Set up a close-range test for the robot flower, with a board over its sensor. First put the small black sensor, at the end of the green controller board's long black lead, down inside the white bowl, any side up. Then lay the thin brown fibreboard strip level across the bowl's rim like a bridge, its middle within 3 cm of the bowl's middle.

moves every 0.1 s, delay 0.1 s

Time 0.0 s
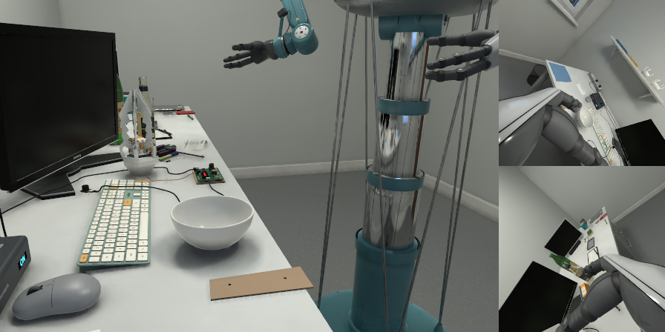C517 R489504557406511469475537589096t515488623i521606624m504606625e529436587 L584501434408510539532460586096t515512623i521394624m504394625e694451458

hold
Rm500498500
Ri498500500m500481499
Ri496500500m500456485
Ri495500500m501444462
Rm502458456
Ri498500500m502481468
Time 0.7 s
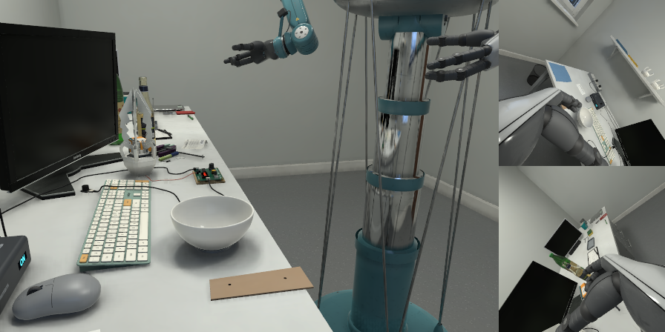C517 R489504557406511469475537589074t515488623i517605624m505548592e529436587 L584501434408510539532460586096t515512623i521394624m504394625e694451458

hold
Rm501498493
Ri499499500m500500495
R497500498496501502500t500506501i499494501
R492499495491504504500t500511501i500489501
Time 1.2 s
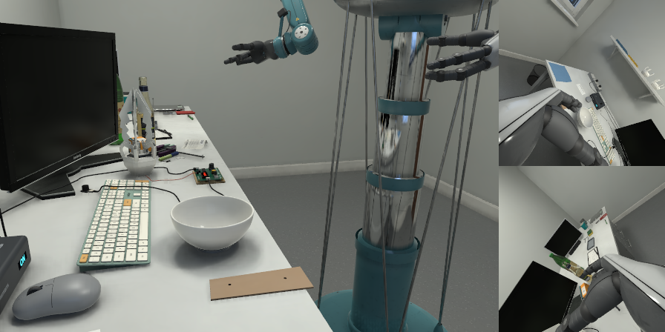C517 R488504556405509469475539588069t515489623i515603624m506544575e530436587 L584501434408510539532460586096t515512623i521394624m504394625e694451458

R492499494491504504500t500512501i500486501
Rt500513500i500487500
Rt500512500i500487500
Rt500513500i500488500
Rt500508500i500498500
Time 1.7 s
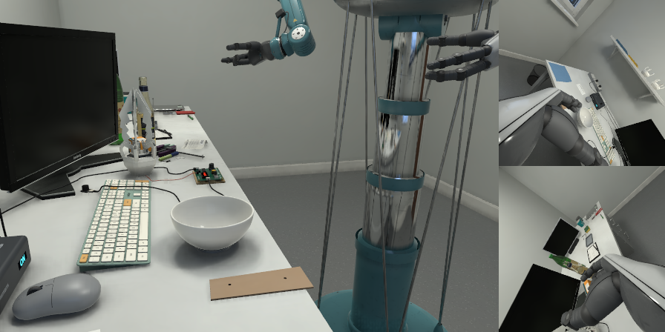C517 R486504555404503472476545586040t515509624i515582625m506544574e530438586 L584501434408510539532460586096t515512623i521394624m504394625e694451458

Rt500511499i500490499m500500499
R499500500499500500500t500502500i500496500m500499500
R497500498496501501500t500503500m500499500
R495499496493503503500t500504500i500496500m500500501
R492499494490504504500t501516497i502484497m500500497
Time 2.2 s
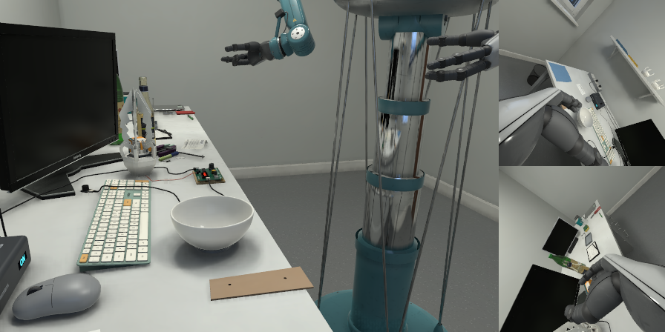C517 R485503554404500474477549584028t515516624i515575625m506543574e530438585 L584501434408510539532460586096t515512623i521394624m504394625e694451458

R489499492486505506500t500501500i500499500m500501500
R486498491483506507500i500505501
R483497490479508509500e497509491
R481497488476509510500m500500501e496511488
R480497487473510511500e497512487
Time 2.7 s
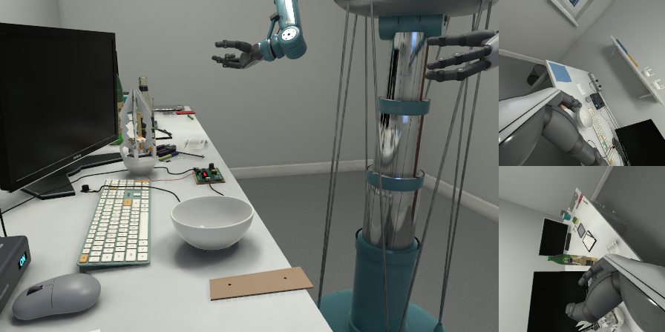C517 R477501550403478490477572566027t515518624i516575626m506544574e529443581 L584501434408510539532460586096t515512623i521394624m504394625e694451458

R479497486469510512500e498513486
R477497485466511514500e498514484
R475497485464512515500e497514482
R475497484462513516500e497514480
R474497483460513517500e496514479
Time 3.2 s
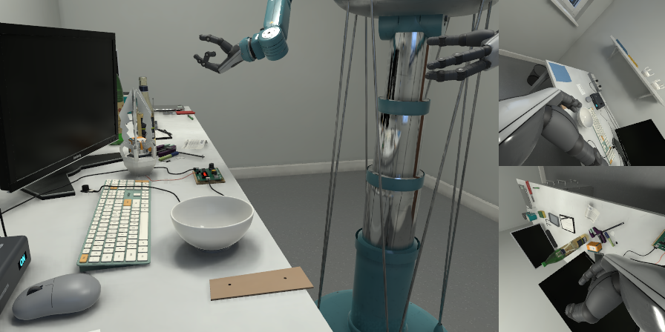C517 R464499544415458532463591519027t515518624i516576626m506544574e528450572 L584501434408510539532460586096t515512623i521394624m504394625e694451458

R474497482457514518500e496514477
R473497481455514519500e495513476
R473498480454515520500e494512474
R473498478453515520500e494511473
R473498477453515521500e494510472
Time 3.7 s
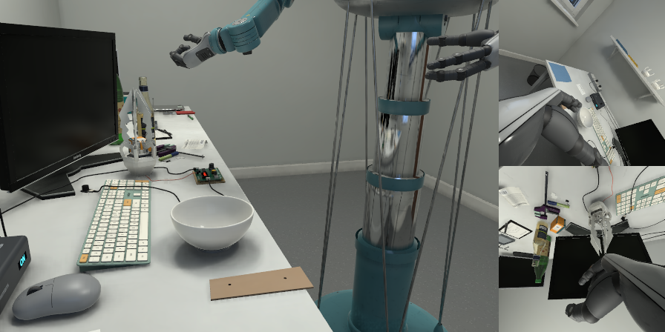C517 R451498536445480581429562467027t515518624i516576626m506544574e525457558 L584501434408510539532460586096t515512623i521394624m504394625e694451458

R473498476452516522500e494509471
R473497474452516522500e493508470
R473496472452516522500e493506470
R473494471452517522500e493504470
R474493471453517521500e493503470
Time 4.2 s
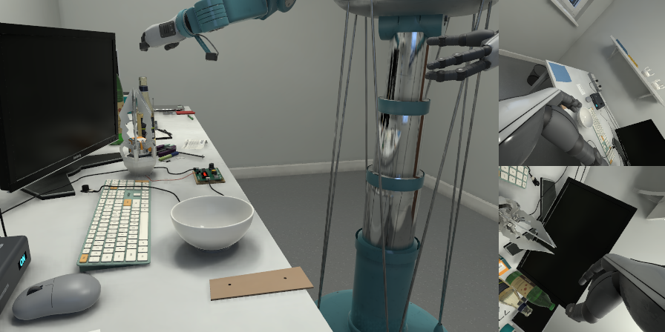C517 R437499522469540586405491470027t515518624i516576626m506544574e521461541 L584501434408510539532460586096t515512623i521394624m504394625e694451458

R474492471454517521500e493501470
R475490471455517521500e493499470
R476488472457518520500e494498471
R478487474459518518500
R479486474460517517500
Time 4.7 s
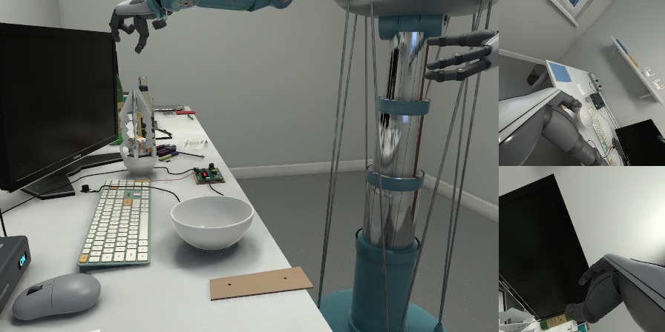C517 R423495505467584544416452527027t515518624i516576626m506544574e517461525 L584501434408510539532460586096t515512623i521394624m504394625e694451458

R481486476462517516500
R483486478465517515500
R485486480468516514500
R486487482470515512500
R488488484473514510500
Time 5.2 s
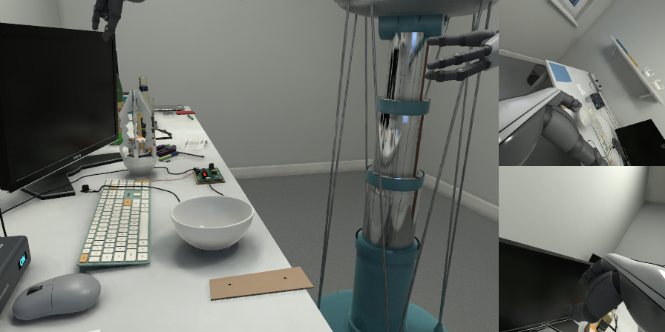C517 R413488492449586501445467577027t515518624i516576626m506544574e514458512 L584501434408510539532460586096t515512623i521394624m504394625e694451458

R490489486476513509500
R491490488479511508500
R493492490482510507500
R495493492485508505500
R496494494488506504500
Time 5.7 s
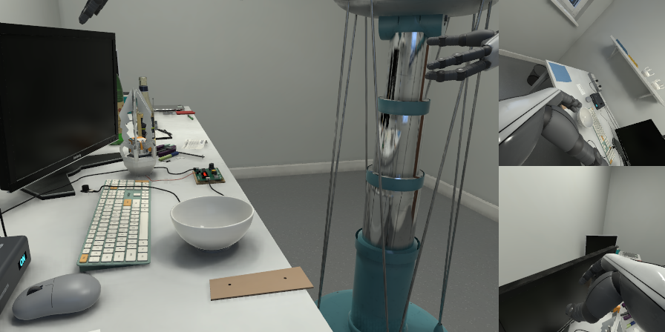C517 R408483486436575483465491593027t515518624i516576626m506544574e513455505 L584501434408510539532460586096t515512623i521394624m504394625e694451458

R497496496492504503500
R498498498495503501500
hold
hold
hold
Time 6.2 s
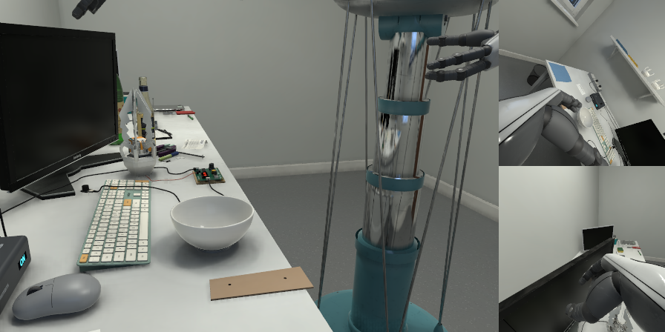C517 R407481484433571479470500595027t515518624i516576626m506544574e512454502 L584501434408510539532460586096t515512623i521394624m504394625e694451458

R501501500 L500501500
R500504500e500505501 L500504500e500504498
R500508499e500509500 L500508500e501508497
R500512500e501513498 L500512500e501511497
R500514500e502515497 L500515500e500514498
R500518500e502518497 L500518500e500517498
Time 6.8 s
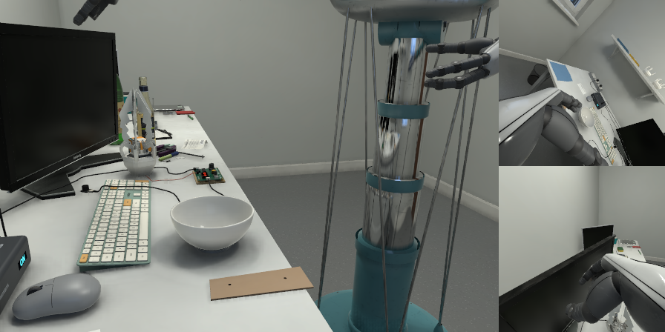C517 R407486484433571479470500595027t515518624i516576626m506544574e513459502 L584506434408510539532460586096t515512623i521394624m504394625e694456457

R500521500e502520498 L500521500e500520498
R500524500e501521498 L500524500e499521498
R500525500e501521498 L500525500e498522498
R500524500e501521498 L499524500e499521498
R500522500e501521498 L500521500e500520498
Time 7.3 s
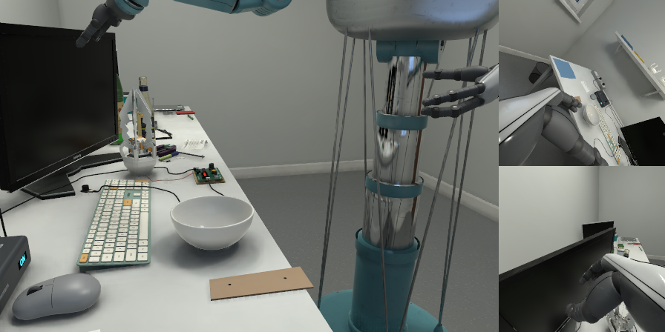C517 R407499484433571479470500595027t515518624i516576626m506544574e513470501 L584519434408510539532460586096t515512623i521394624m504394625e693467456

R500520500e501521498 L500520500e501519498
R500520500e501521498 L500520500e501520499
R500521500e501522498 L500521500e500520499
R500521500e501522498 L500521500e500520499
R500520500e501522498 L500520500e501520498
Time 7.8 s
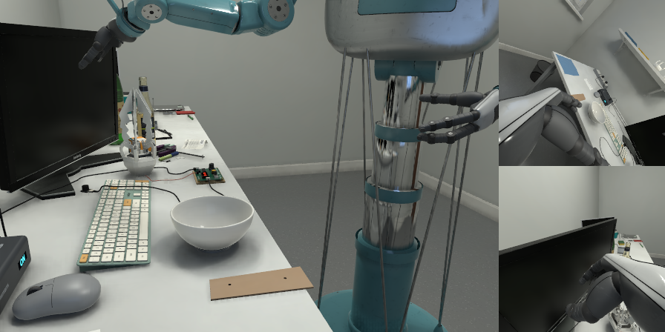C517 R407510484433571479470500595027t515518624i516576626m506544574e514482500 L584530434408510539532460586096t515512623i521394624m504394625e693478455

R500521500e500522498 L500521500e500520498
R500521500e500522498 L500521500e500520499
R500520500e501522498 L500520500e501520499
R500521500e501522498 L500521500e500520499
R500521500e501522498 L500521500e500520499
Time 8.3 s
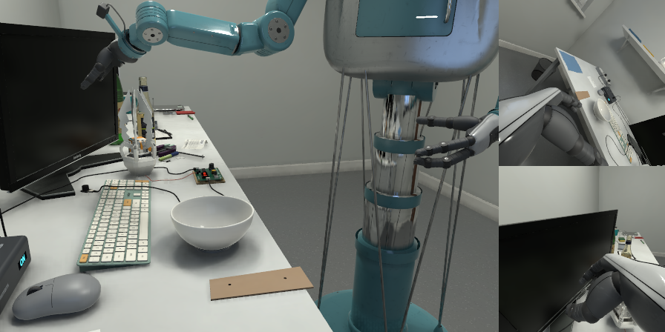C517 R407521484433571479470500595027t515518624i516576626m506544574e514493499 L584542434408510539532460586096t515512623i521394624m504394625e693489454

R500521500e501522498 L500520500e500520499
R500522500e501522498 L500521500e500520498
R500522500e501522498 L500522500e500520498
R500520500e501522498 L500521500e500520498
R500519500e501522498 L500520500e501519499
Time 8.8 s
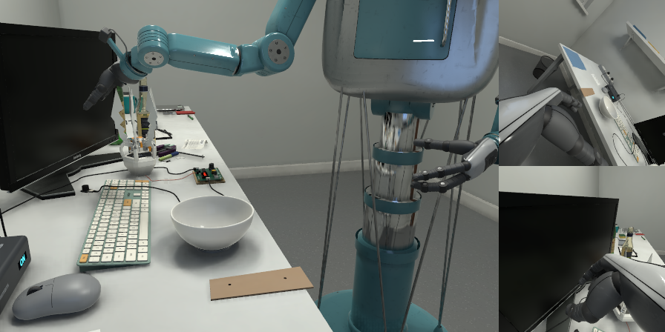C517 R407533484433571479470500595027t515518624i516576626m506544574e515505498 L584553434408510539532460586096t515512623i521394624m504394625e693500453

R500519500e501522497 L500519500e501519499
R500521500e501522497 L500521500e500519498
R500521500e501522497 L500521500e500519498
R500521500e501522498 L500521500e500519498
R500520500e501522497 L500520500e500519499
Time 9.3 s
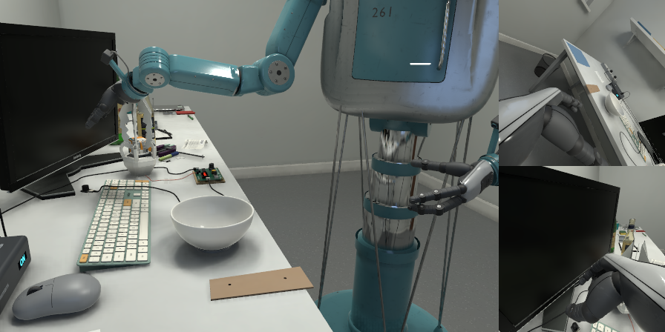C517 R407543484433571479470500595027t515518624i516576626m506544574e515515496 L584563434408510539532460586096t515512623i521394624m504394625e693508453

R500520500e501522497 L500520500e500519499
R500521499e501522497 L500520500e500519498
R500521499e501522497 L500520500e500519498
R500519500e501522496 L500519500501500500500e500519498
R500519500e501522496 L500520500e500519498
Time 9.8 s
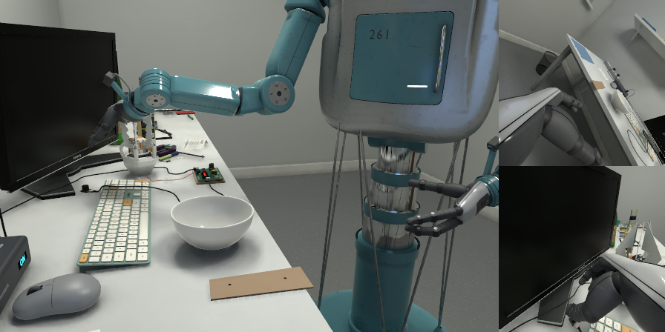C517 R407555484433571479470500595027t515518624i516576626m506544574e516529494 L584575434408510539532460586096t515512623i521394624m504394625e693521451

R500520500e501522496 L500520500e500519498
R499520500e501522496 L500519500e500519498
R500520500e501523496 L500520500e500519497
R500521500e502523495 L500522500e499519497
R500520500e502523494 L500520500e499519497
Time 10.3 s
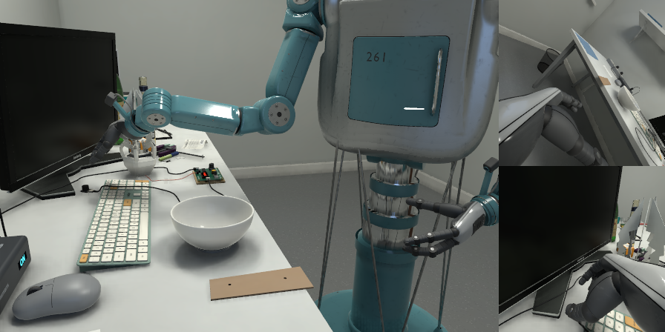C517 R407565484433571479470500595027t515518624i516576626m506544574e516539493 L584585434408510539532460586096t515512623i521394624m504394625e692529450

R500517500e502523494 L500517500e501518498
R500513500e501521494 L500514500e502516498
R500509500e502515494 L500510500499500500500e501511498
R500506500e502507495 L500506500e500506498
Re502502496
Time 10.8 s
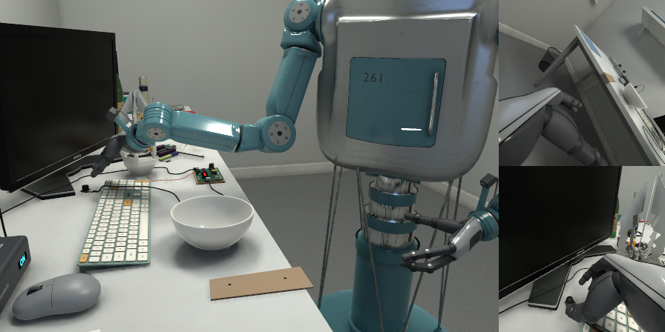C517 R407572484433571479470500595027t515518624i516576626m506544574e517551489 L584592434408510539532460586096t515512623i521394624m504394625e693538449

L500501500
hold
hold
hold
R495508500500500501500t500505500i499495500e494501508
R489517500t500509499i500492499m500500499e488501515
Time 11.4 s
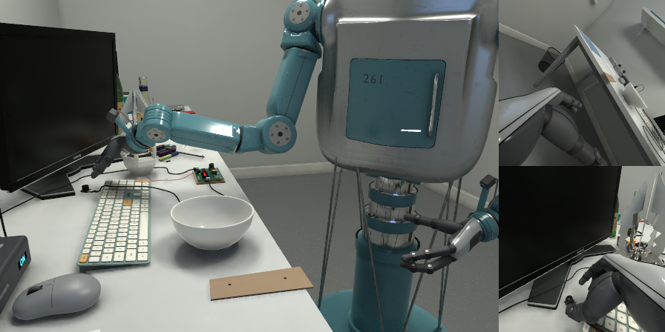C517 R406573484432571479470500595026t515518624i515575626m506544574e516551489 L584592434408510539532460586096t515512623i521394624m504394625e693538449

R487520501t500502500i500498500m500500499e484500517
R488518500t500505500i500494499e484499515
R491515499t501513497i502485496m500500498e487499511
R494511499t500501500i500498500m500500501e490499507
R497506499t500497501i500505501
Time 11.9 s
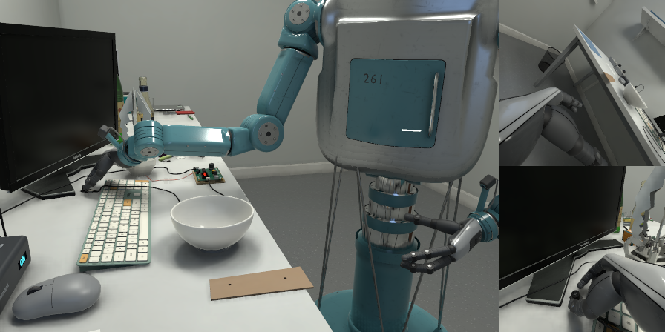C517 R401581484432570479470500596008t516530623i516562623m506544573e510550496 L584592434408510539532460586096t515512623i521394624m504394625e693538449

Ri498509502
Ri499504501
hold
Rt500504500i500498500
Rt500507500i500494500
Ri500494500
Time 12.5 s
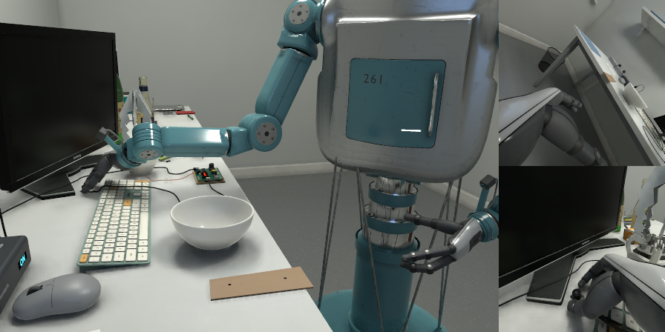C517 R401582484432570479470500595014t515527625i515568626m506544574e509550496 L584592434408510539532460586096t515512623i521394624m504394625e693538449

Rt500505500i500494500
Rt500504500i501494500
Rt500505500i501494500
Rt500505500i501494500
Rt500502499i500496499
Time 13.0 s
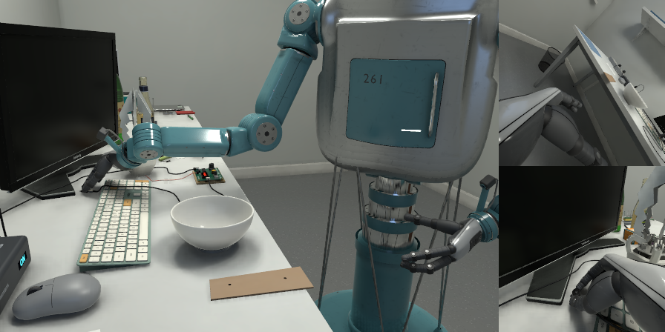C517 R401582484432570479470500595005t515533625i516561626m506544574e509550496 L584592434408510539532460586096t515512623i521394624m504394625e693538449

Rt500507497i501492497m500500498
Rt501512496i502488495m500500497
Rt501514495i502488495
Ri502488496m500500497
Rm500500497
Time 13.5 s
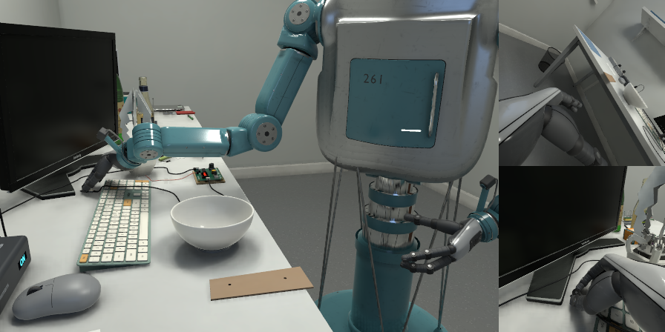C517 R401582484432570479470500595003t515534624i516559625m506544571e509550496 L584592434408510539532460586096t515512623i521394624m504394625e693538449

Rt501513496m500500497
Ri501487496m500500497
R500498500
R502489498501498500500m500500497e499502508
R506477495501496500500e498503517
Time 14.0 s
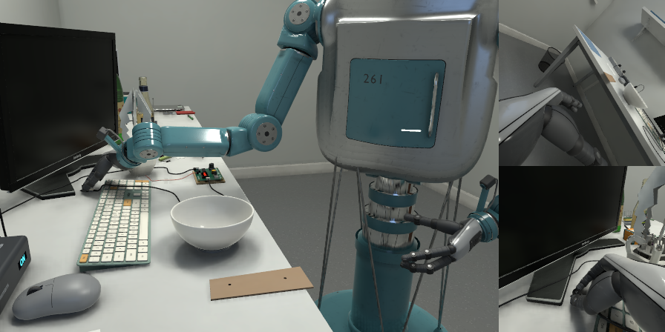C517 R401582484432570479470500595003t515534624i516560626m506544568e509550496 L584593434408510539532460586096t515512623i521394624m504394625e693538449

R510465492501494500500i502487495m500500497e497503520
R513458489501493499500e497502517
R520459484502493499500m500500497e499502510
R524464480502492499500e504502503
R523475482502489499500e507503504
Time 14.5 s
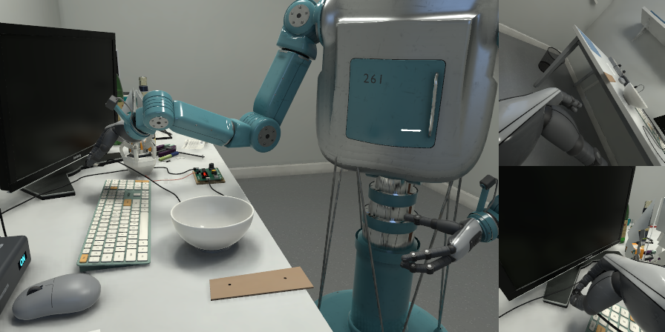C517 R410561476436572472458497591003t515534624i516559625m507544563e509552505 L584592434408510539532460586096t515512623i521394624m504394625e693538449

R518486485503485499500
R518493486504483498500
R520495484504482498500
R524496480504482499500
R527497478503482499500
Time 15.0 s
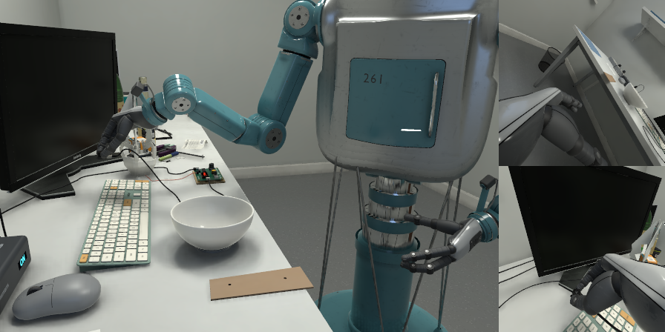C517 R421556466448576460432493573003t515534624i516559625m507544563e513554510 L584593434408510539532460586096t515512623i521394624m504394625e693538449

R528498477503482498500e505503512
R528497477504482498500
R527497477504482498500
R527497477503482499500
R528498477503482499500
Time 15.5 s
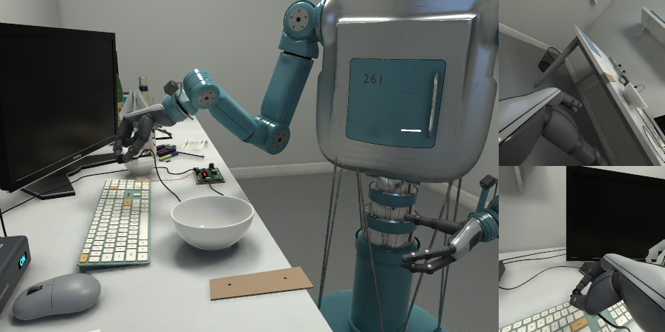C517 R437555453466580450412491546003t515534624i516559625m507544563e516556515 L584593434408510539532460586096t515512623i521394624m504394625e693538449

R528497477504483498500e497499505
R527497477504483498500
R527497477503482498500
R528497476503482498500
R527497476504482499500
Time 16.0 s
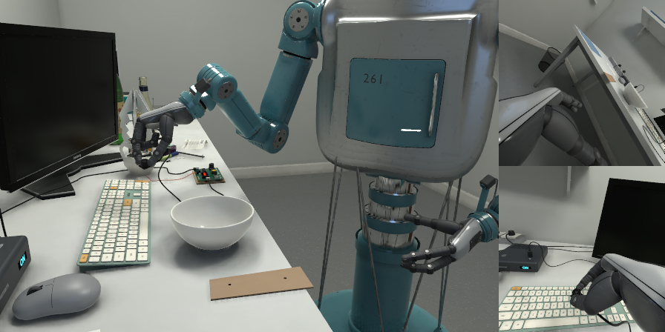C517 R452553440485584448401492515003t515534624i516559625m507544563e514555516 L584593434408510539532460586096t515512623i521394624m504394625e693538449

R527497476504482499500
R528498476504482498500
R528497476503482498500e490496492
R527497476503482498500
R523499480504482498500
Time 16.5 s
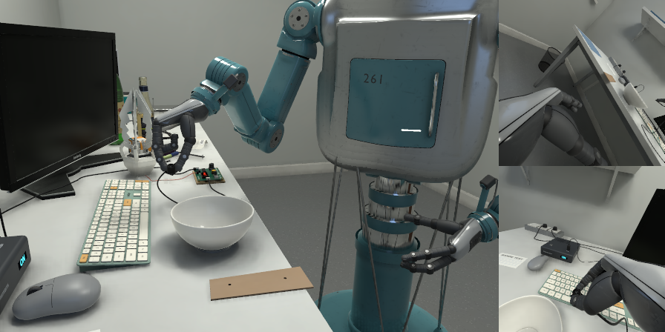C517 R468552427504588452402494481003t515534624i516559625m507544563e510553511 L584593434408510539532460586096t515512623i521394624m504394625e693538449

R518500484504482498500
R515500486503483498500
R515503486503484498500
R521509481502488499500
R526515478501492499500
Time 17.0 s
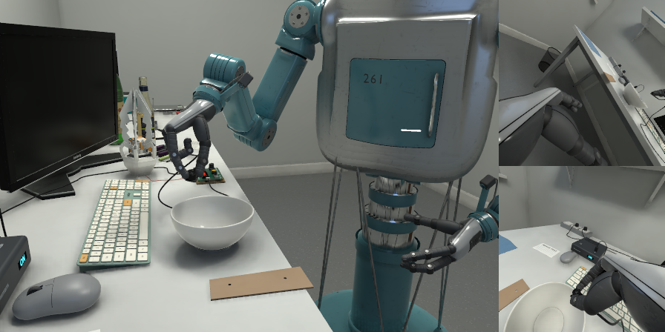C517 R478554418519590462412499453003t515534624i516559625m507544563e506551507 L584592434408510539532460586096t515512623i521394624m504394625e693538449

R523520481501494499500
R516522487501494500500
R508515493501496500500
hold
hold
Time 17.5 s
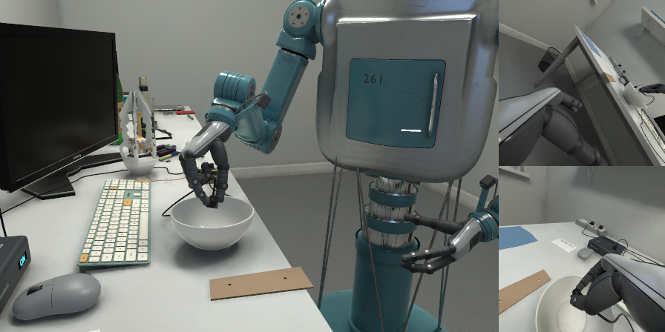C517 R486562412523591465416500446003t515534624i516559625m507544563e510553505 L584593434408510539532460586096t515512623i521394624m504394625e693538449

R500500500
R500503500
R500515501
R500527501
R500532501499500500500
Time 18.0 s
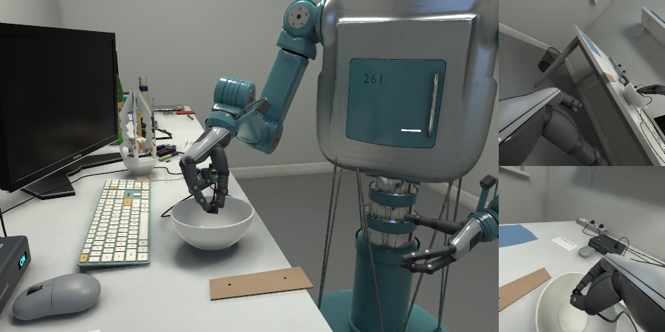C517 R486566412523591465416500446003t515534624i516559625m507544563e511553506 L584593434408510539532460586096t515512623i521394624m504394625e693538449

R500530500
R500524500
R500517500
R500509501
hold
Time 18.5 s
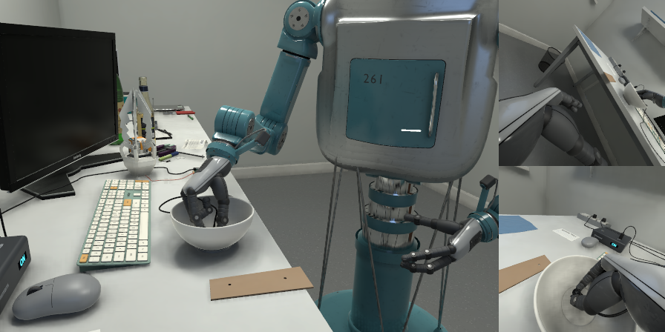C517 R486579412523591464416500446003t515534624i516559625m507544563e515555511 L584593434408510539532460586096t515512623i521394624m504394625e693538449

R500500500
hold
Rt502509497i502490497m500501500
Rt501503499i501497499
Rt500499500i500501500m500499500
Rm500499500
Rt499498500i499502500
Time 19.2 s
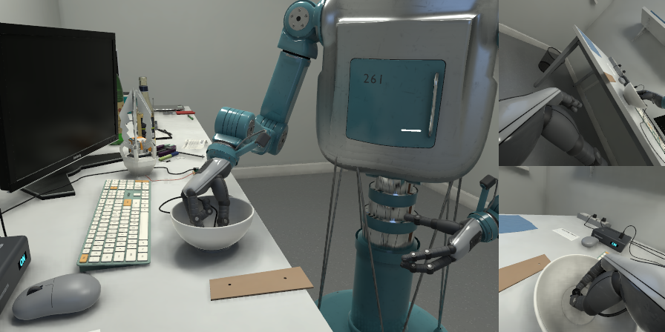C517 R486579412523591464416500446005t516533624i516560625m507545563e515555511 L584593434408510539532460586096t515512623i521394624m504394625e693538449

Rt500498500i500502500
Rt500494500i500506500m500500502
Rt500493500i500508500m500500504
Rm500500508
Rm500500508
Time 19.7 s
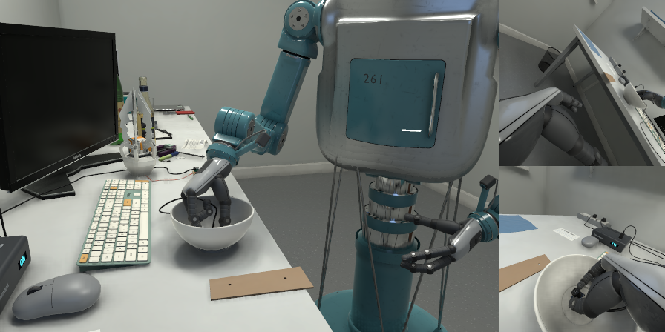C517 R486579412523591464416500446015t515526624i516568625m507544565e515555511 L584593434408510539532460586096t515512623i521394624m504394625e693538449

Rm500500506
Rm500500502
R500498500m499500502
R500489500e495498499
R500477500e492497495
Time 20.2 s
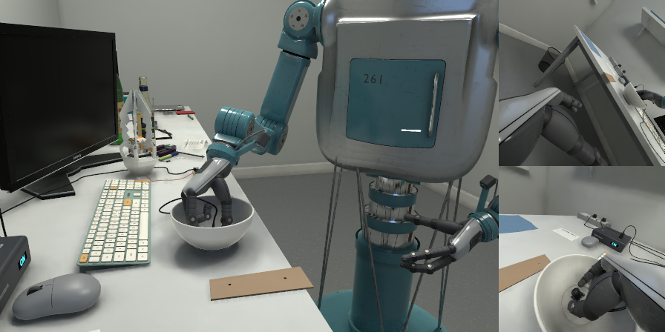C517 R486578412523591464416500446018t515524624i515570626m506543573e514555511 L584593434408510539532460586096t515512623i521394624m504394625e693538449

R500466500m500500501e491496491
R500460500500501500500e490495487
R500461499
R500467499
R500480500
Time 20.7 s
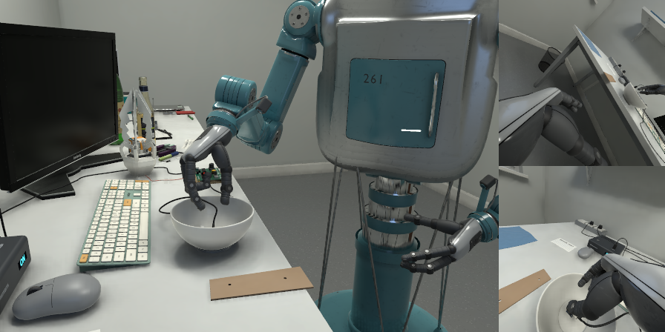C517 R486560412522590464415500447018t515524624i516570626m506543574e509552505 L584593434408510539532460586096t515512623i521394624m504394625e693538449

hold
hold
hold
Lm500501500
Li498500500m500515500
Li496500500m500547485
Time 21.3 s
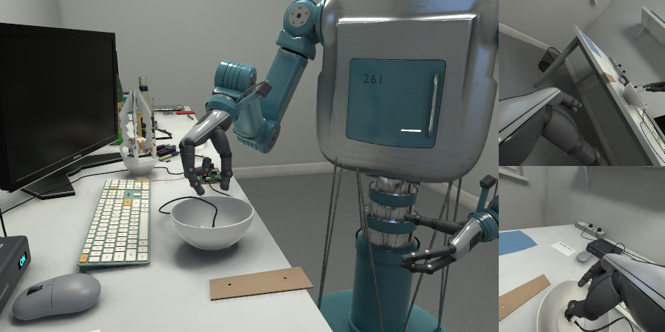C517 R486556412522590464415500447018t515524624i516570626m506543574e508552504 L584593434408510539532460586096t515512623i521394624m504395625e693538449

Li495500500m501555465
Lm502543453
Li498500500m502519463
hold
hold
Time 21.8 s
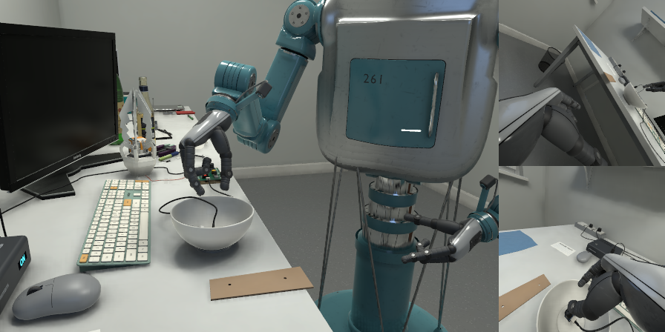C517 R486557412522590464415500447018t515524624i516570626m506543574e508552504 L584593434408510539532460586071t515512623i516396624m506456578e693538449

hold
R491489496499500499500 L492490491502501496500t500495501i499505501
R480477492497500498500 L484478481504502491500t500489501i499511501
R472469489495500497500 L477470474505502487500t500488501i500512501
R469465488494500496500 L474466471506502486500t500487500i500513500
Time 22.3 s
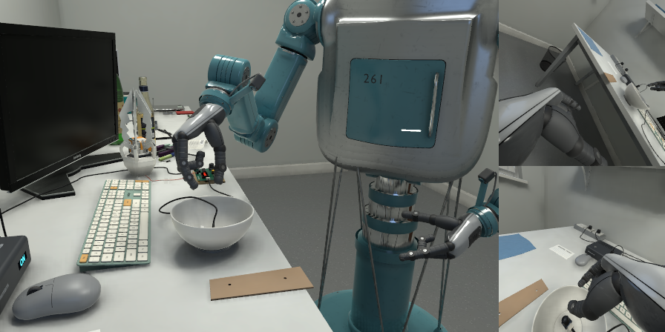C517 R480550410524589461415500447018t515524624i516570626m506543574e503549499 L580587428410517541530454584060t515505624i515403625m506457574e692538446

R467462488493500495500 L473463470506503485500t500497501i500504501
R466462488493500495500 L473463469506503484500t500485500i500515500m500500498
R466462488493500496500 L472464469506503484500t500495500i500503500m500499500
R466462487493500496500 L471466470506502485500t500490500i501509500m500500499
R466463487493500496500 L469468473503501486500t500502500i500496500m500500501
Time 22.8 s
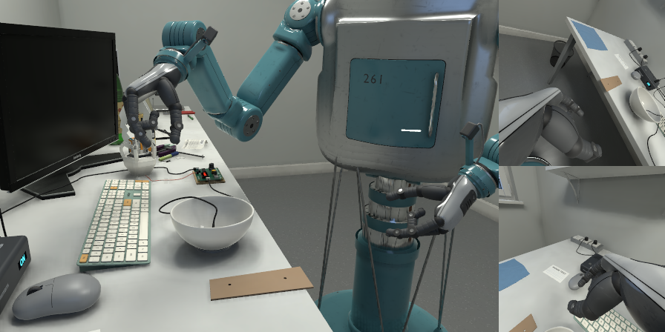C517 R464532404531582452415500447018t515524624i516570626m506543574e494540491 L566570414419534547520440578038t515490625i515418626m506457573e681544431

R466462488493500496500 L468470476499499488500e445505459
R466462488493500496500 L467473479492496492500e449502470
R466462487493501496500 L467477480486494495500
R466462488493501496500 L466479483484492497500
R467463488493500496500 L464479484483492497500
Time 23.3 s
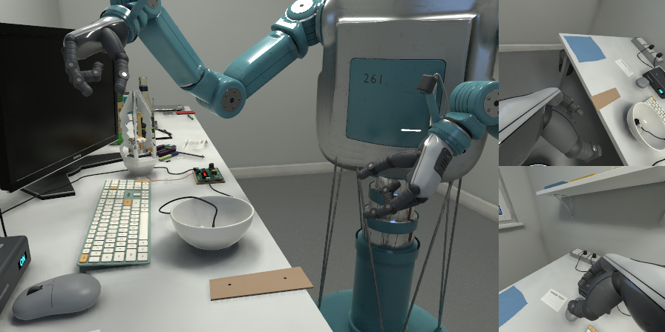C517 R444509396538571441416501446018t515524624i516570626m506543574e483519479 L547554400424553537504447585041t515492625i515414626m506457574e648547413

R468464488494500496500 L463479484483492497500
R470466488494501497500 L462480484483492497500
R474471490494501498500 L462480484483492498500
R478477492496501498500 L462480484484492498500e456485492
R487486495498501499500 L464481485484492497500
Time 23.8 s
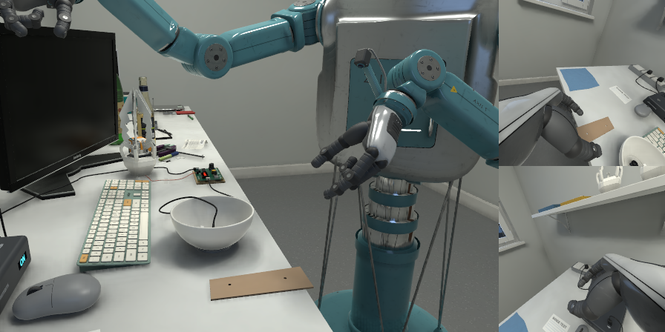C517 R429491390543562434416500446018t515524624i516570626m506543574e477497473 L527543391423564507489475596041t515492625i515414626m506457574e622542409

R496495498499501500500 L466482486485493497500
L470484488487494498500
L476487490489495499500
L487493494494497499500
L496498498498499500500
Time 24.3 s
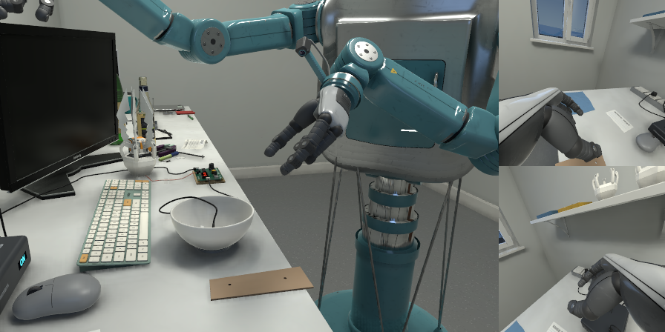C517 R426488389542561433415500447018t515524624i516570626m506543574e477496473 L512535384426566484477498597041t515492625i515414626m506457574e607535409

hold
hold
hold
R500501500 L500501500
R500506499e499505499 L500506500e500504497
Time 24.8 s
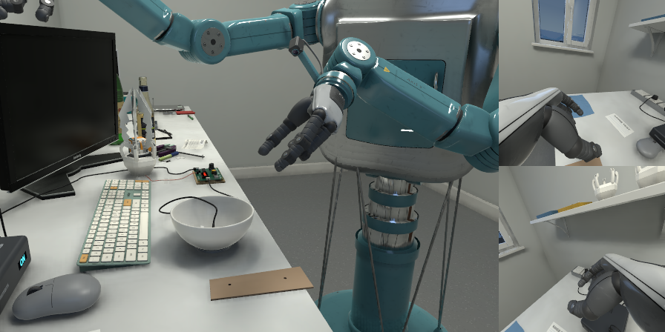C517 R427488389542561433415500447018t515524624i516570626m506543574e477496473 L511535384426565482477500597041t515492625i515414626m506457574e606535409

R499512499e498513498 L499512499e499511496
R499519499e497522497 L499518499e498519496
R499524499500500499500e497528497 L499523500e498524497
R500528499e497532497 L500527500501500499500e499527498
R500526499e497531497 L500526500e499526498
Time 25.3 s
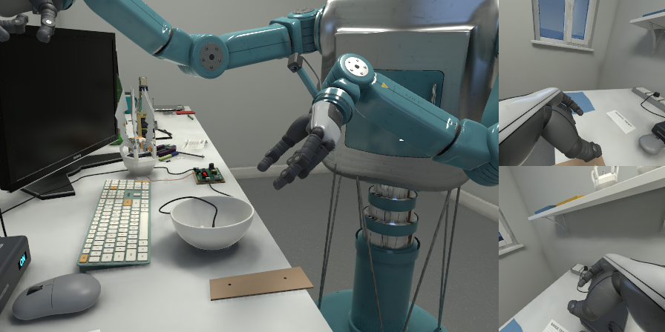C517 R426498389543561433415501447018t515524624i516570626m506543574e475509472 L510544383427566483477500597041t515492625i515414626m506457574e605545408

R500521500e496527496 L500521500e498524496
R500519500e496526496 L500519500e498523496
R500520500e496526497 L500521500e498524496
R499520500e495526497 L500520500e498524496
R500520500501500500500e495526496 L500520500e497524496
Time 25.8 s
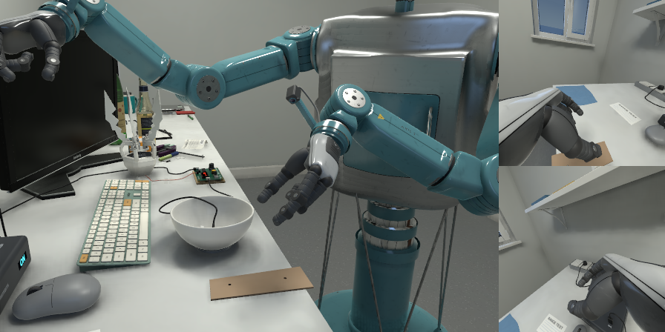C517 R426510389543561433415501447018t515524624i516570626m506543574e473524470 L510556383427566483477499597041t515492625i515414626m506457574e604558406

R500520500e495527496 L500520500e497525496
R500521500e495528496 L499520500e497525496
R500520500e495528497 L500520500e497525496
R500519500e495527497 L500519500e497524495
R500519500e495527497 L500520500e497524495
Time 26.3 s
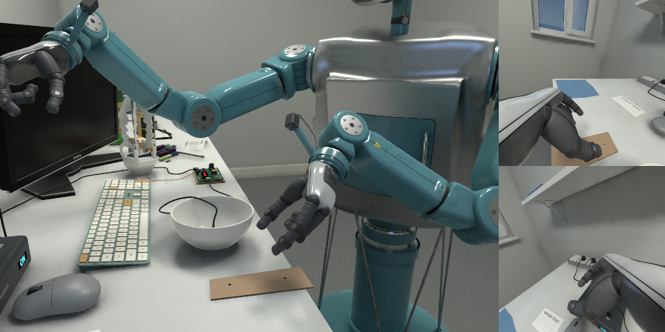C517 R426521389543561433415501447018t515524624i516570626m506543574e471539468 L510567383427566483477499597041t515492625i515414626m506457574e603571403

R500520500e495528497 L500521500e497525496
R501520501e495528497 L500520500e497526496
R501518501499499500500e494527497 L500518500e496525496
R500514501e493524497 L500514500499500500500e494523494
R500507501e494516497 L500508500e495517494
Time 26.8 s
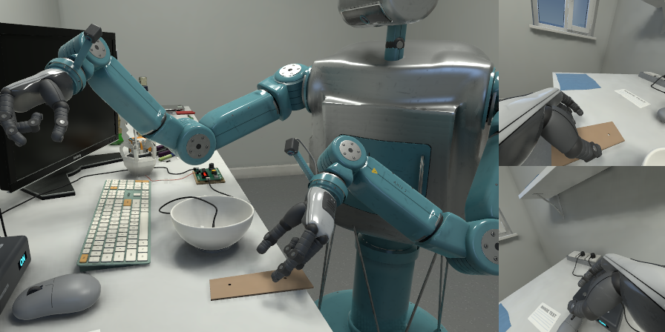C517 R426531389543561433416501447018t515524624i516570626m506543574e468551467 L510577383427566483477499597041t515492625i515414626m506457574e601582402

R501501501e497507499 L500502501
L500499501500500501500
hold
R500503499500500500500
R500502500 L500502500
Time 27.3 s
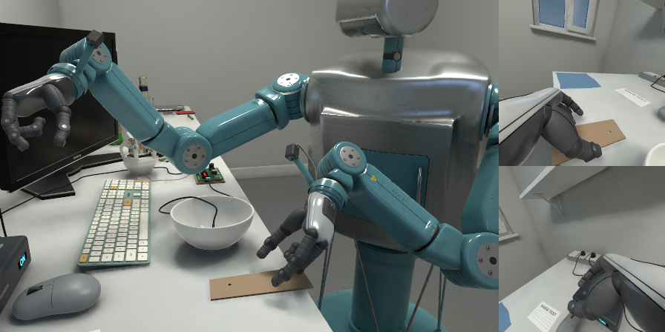C517 R427532389543561433416500446018t515524624i516570626m506543574e467555466 L510578384426565482477500597041t515492625i515414626m506457574e599586400

hold
L499503500
L498505500
L498505500
L499505500
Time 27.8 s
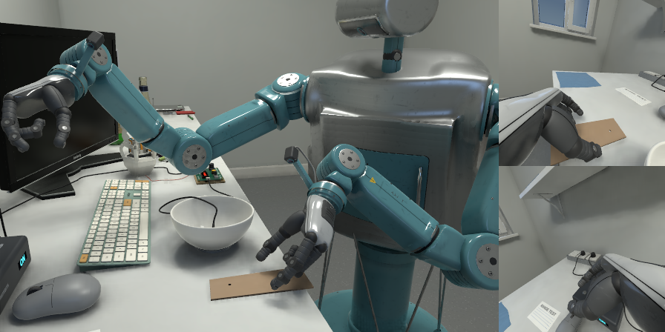C517 R427532389543560433416500446018t515524624i516570626m506543574e467555467 L510580384426565483477500597041t515492625i515414626m506457574e600587401

L499506500
L499506499
L499505499
L499505500
L500506500
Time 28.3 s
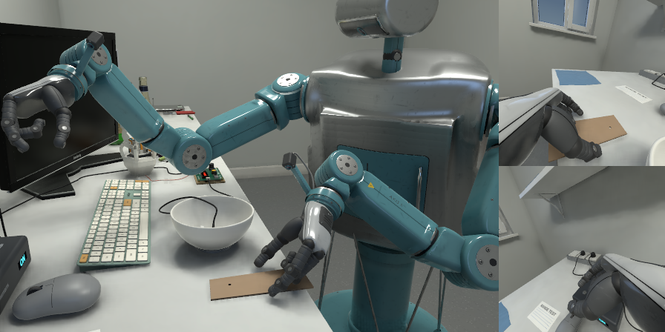C517 R427532389543561433416500446018t515524624i516570626m506543574e467555467 L509582383426565483477500597041t515492625i515414626m506457574e600588402

L500506500
L500500500
Lt499496500i500504500m500500499
Lt499492500i500508500m500500497
Lt500490499i501510499
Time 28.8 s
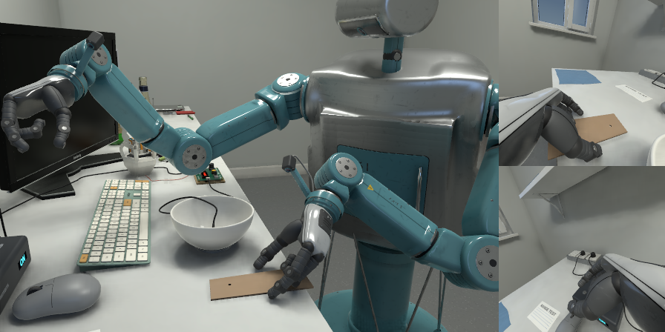C517 R427532389543561433416500446018t515524624i516570626m506543574e467555467 L509583383426565483477500597039t516491625i516416626m506457574e601588402

Lt500492499i500507499m500500497
Lm500500497
Lt500491499i500508499m500500497
Lt500487498i501513498m500500497
R500500500 L500501500t501481496i502519496m500500497
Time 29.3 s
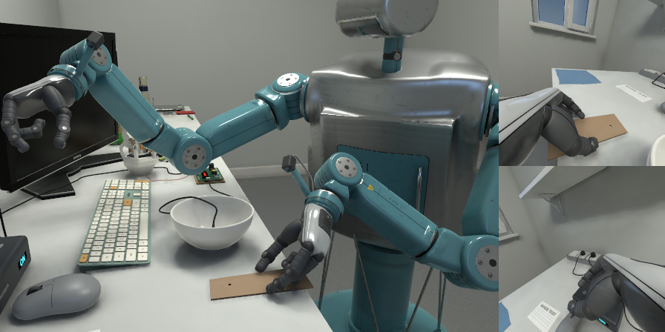C517 R427532389543560433416500446018t515524624i516570626m506543574e467555467 L509583383426565483477500597023t516479624i516427625m506456569e601588402

L500502500t501481496i502518496m500500497
Lm500500497
L500501500500500499500i501518496m500500497
Lm500499498
Lm500499498
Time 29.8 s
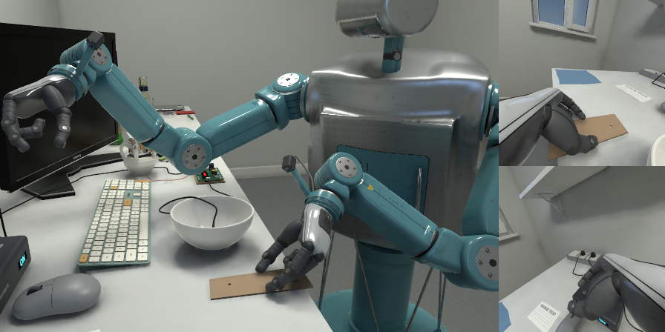C517 R427532390543560433416500446018t515524624i516570626m506543574e467555467 L509583383427566483477500597023t516479624i516427625m506456563e600588402

L500502500
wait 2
L499492501
L498481502e490489491
L496468504t500485496i501515496e485476478
L495462507500501500500t500491498i501509498e481466472
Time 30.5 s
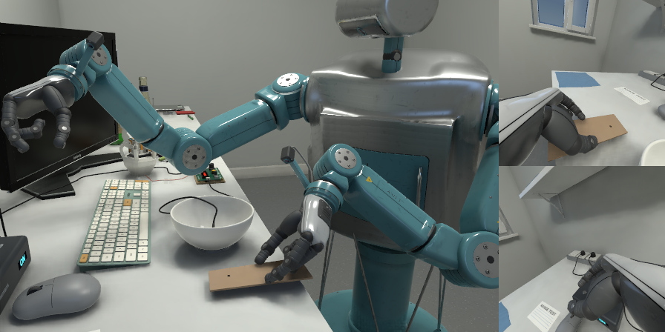C517 R427532389543560433416500446018t515524624i516570626m506543574e467555467 L509576384427566482477500597023t516479624i515427625m506455563e597583398

L490460514500502500500t500492499i501508499m500499500e476461475
L485463521500504500500e473459482
L480473528500506500500t500493499i501506499e474460488
L477482534500508500500e476462494
L475489536500509500500t500492498i501508498e477465498
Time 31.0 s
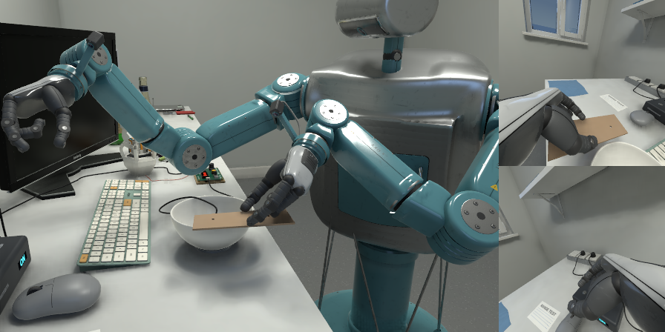C517 R427532389543561433416500446018t515524624i516570626m506543574e467555467 L500559397425565488485501599023t516479624i516427625m506455563e583562389

L475493536501510500500t500490498i501510498e479467501
L477501531501508500500t500488497i501512497e483472503
L481507526500505500500t500485497i501514497e486478505
L488513518500503500500t501483496i502516496e491486504
L493515511t501481496i502518496e496492501
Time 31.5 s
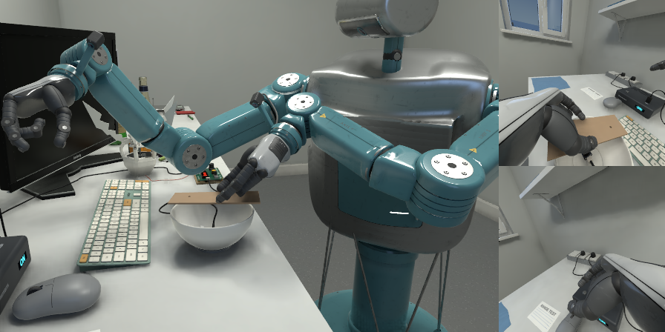C517 R427532390543560433416500446018t515524624i516570626m506543574e467555467 L490560412424565496496501600023t515479624i515428625m506455563e575550391

L497510505t501484497i501515497e499496500
L499504501t501491498i501508498
Lt500493499i500506499
hold
L500500500500501500500
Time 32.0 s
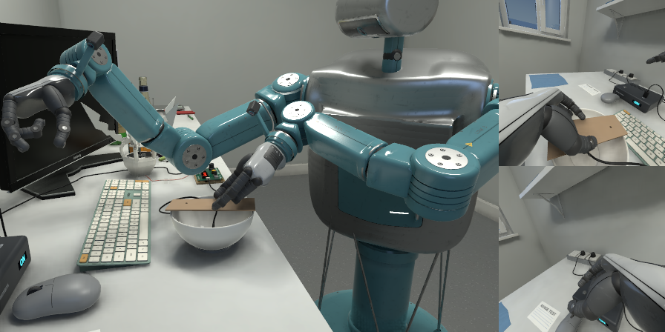C517 R427532389543561433416500446018t515524624i516570626m506543574e467555467 L489563414424565497497500600023t515479624i515427625m506455563e574547391

L500501500
L500504500501501499500e501495497
L500505500e501492496
L501505500e501494497
L501504500e501498498
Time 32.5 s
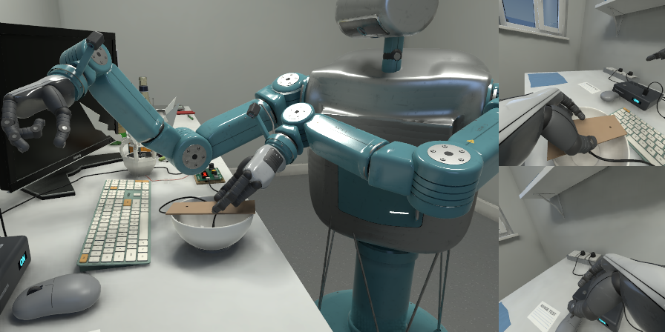C517 R427532389543560433416500446018t515524624i516570626m506543574e467555467 L489565414425566499498500600023t515479624i515427625m506455563e574545390

L500505500
L500505500
L500500500t501493498i501508498
Lt500492498i501509498
hold
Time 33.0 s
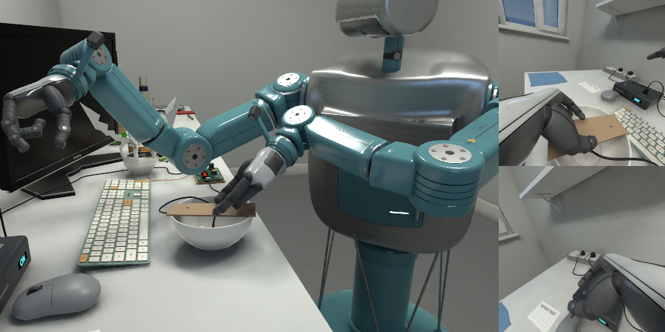C517 R427532389543561433416500446018t515524624i516570626m506543574e467555467 L489566414425566499498499600023t515479624i515427625m506455563e575545390

hold
R500500500
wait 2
Lt500497500i500503500m500501502
Lt500507501i500492501m500502507
Lt500514500i500485500m500500508
Lt500516500i500484500m500502508
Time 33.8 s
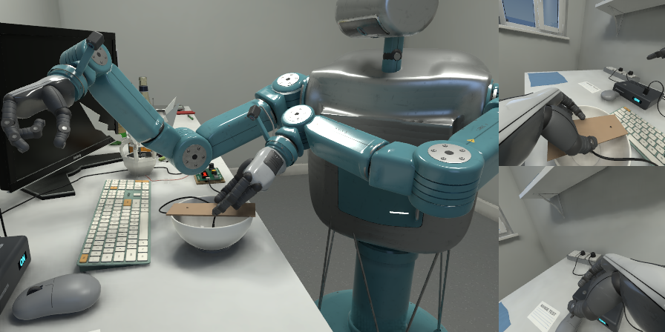C517 R427532389543560433416500446018t515524624i516570626m506543574e467555467 L489566414425566499498499600031t515485625i516421626m506456569e574545390

Lm500500506
Lt500505500i500497500
Lt500501500
L500498500
L500489500
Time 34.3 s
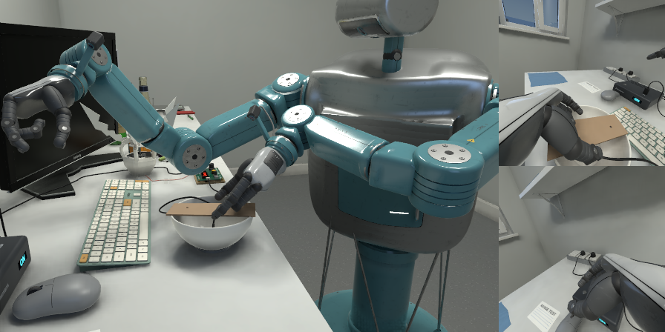C517 R427532389543561433416500446018t515524624i516570626m506543574e467555467 L489566414425566499498499600046t515495624i516412625m506456574e574545390

L501478499e498481496
L504468493e502463489
L508461485e509451483
L513461477e518448479
L516466472e524453479
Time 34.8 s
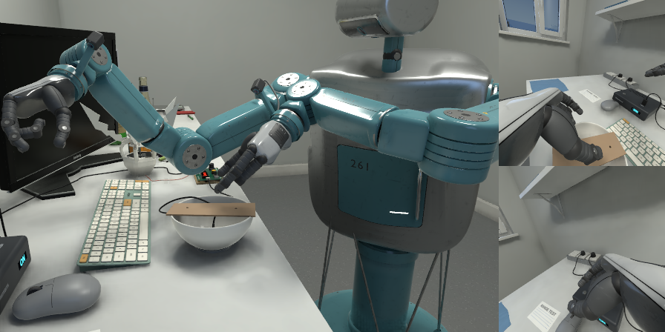C517 R427532390543560433416500446018t515524624i516570626m506543574e467555467 L492549408425566499498500600046t515495624i516412625m506456574e578526384

L515472473e525466482
L512478478e521481486
L507488487
L502496496
L500499500
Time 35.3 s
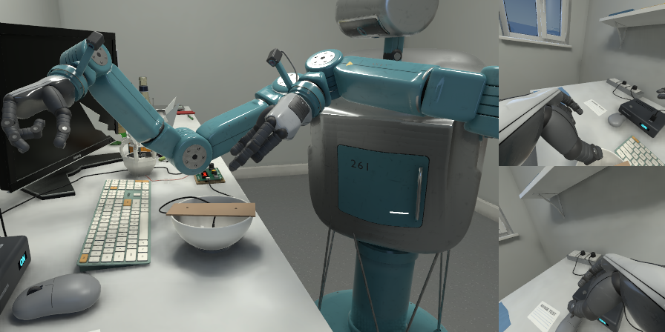C517 R427532389543560433416500446018t515524624i516570626m506543574e467555467 L497540399425566499498499600046t515495624i516412625m506456574e586516377

hold
hold
hold
hold
hold
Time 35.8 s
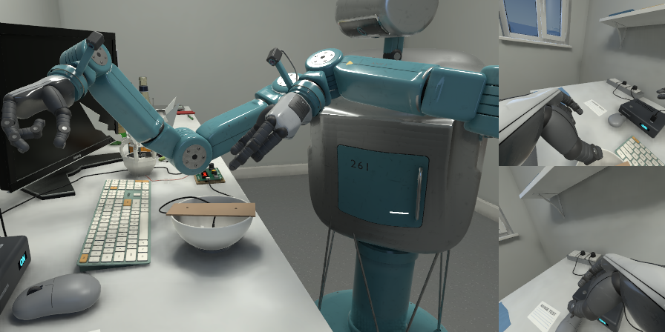C517 R427532389543561433416500446018t515524624i516570626m506543574e467555467 L497539399425566499498499600046t515495624i516412625m506456574e586516377

hold
hold
hold
hold
hold
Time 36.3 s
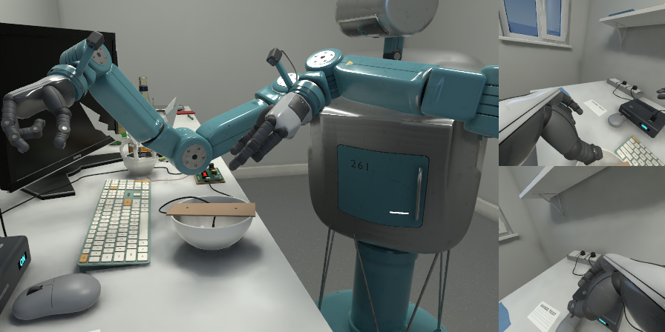C517 R427532389543560433416500446018t515524624i516570626m506543574e467555467 L497539399425566499498499600046t515495624i516412625m506456574e586516377

done
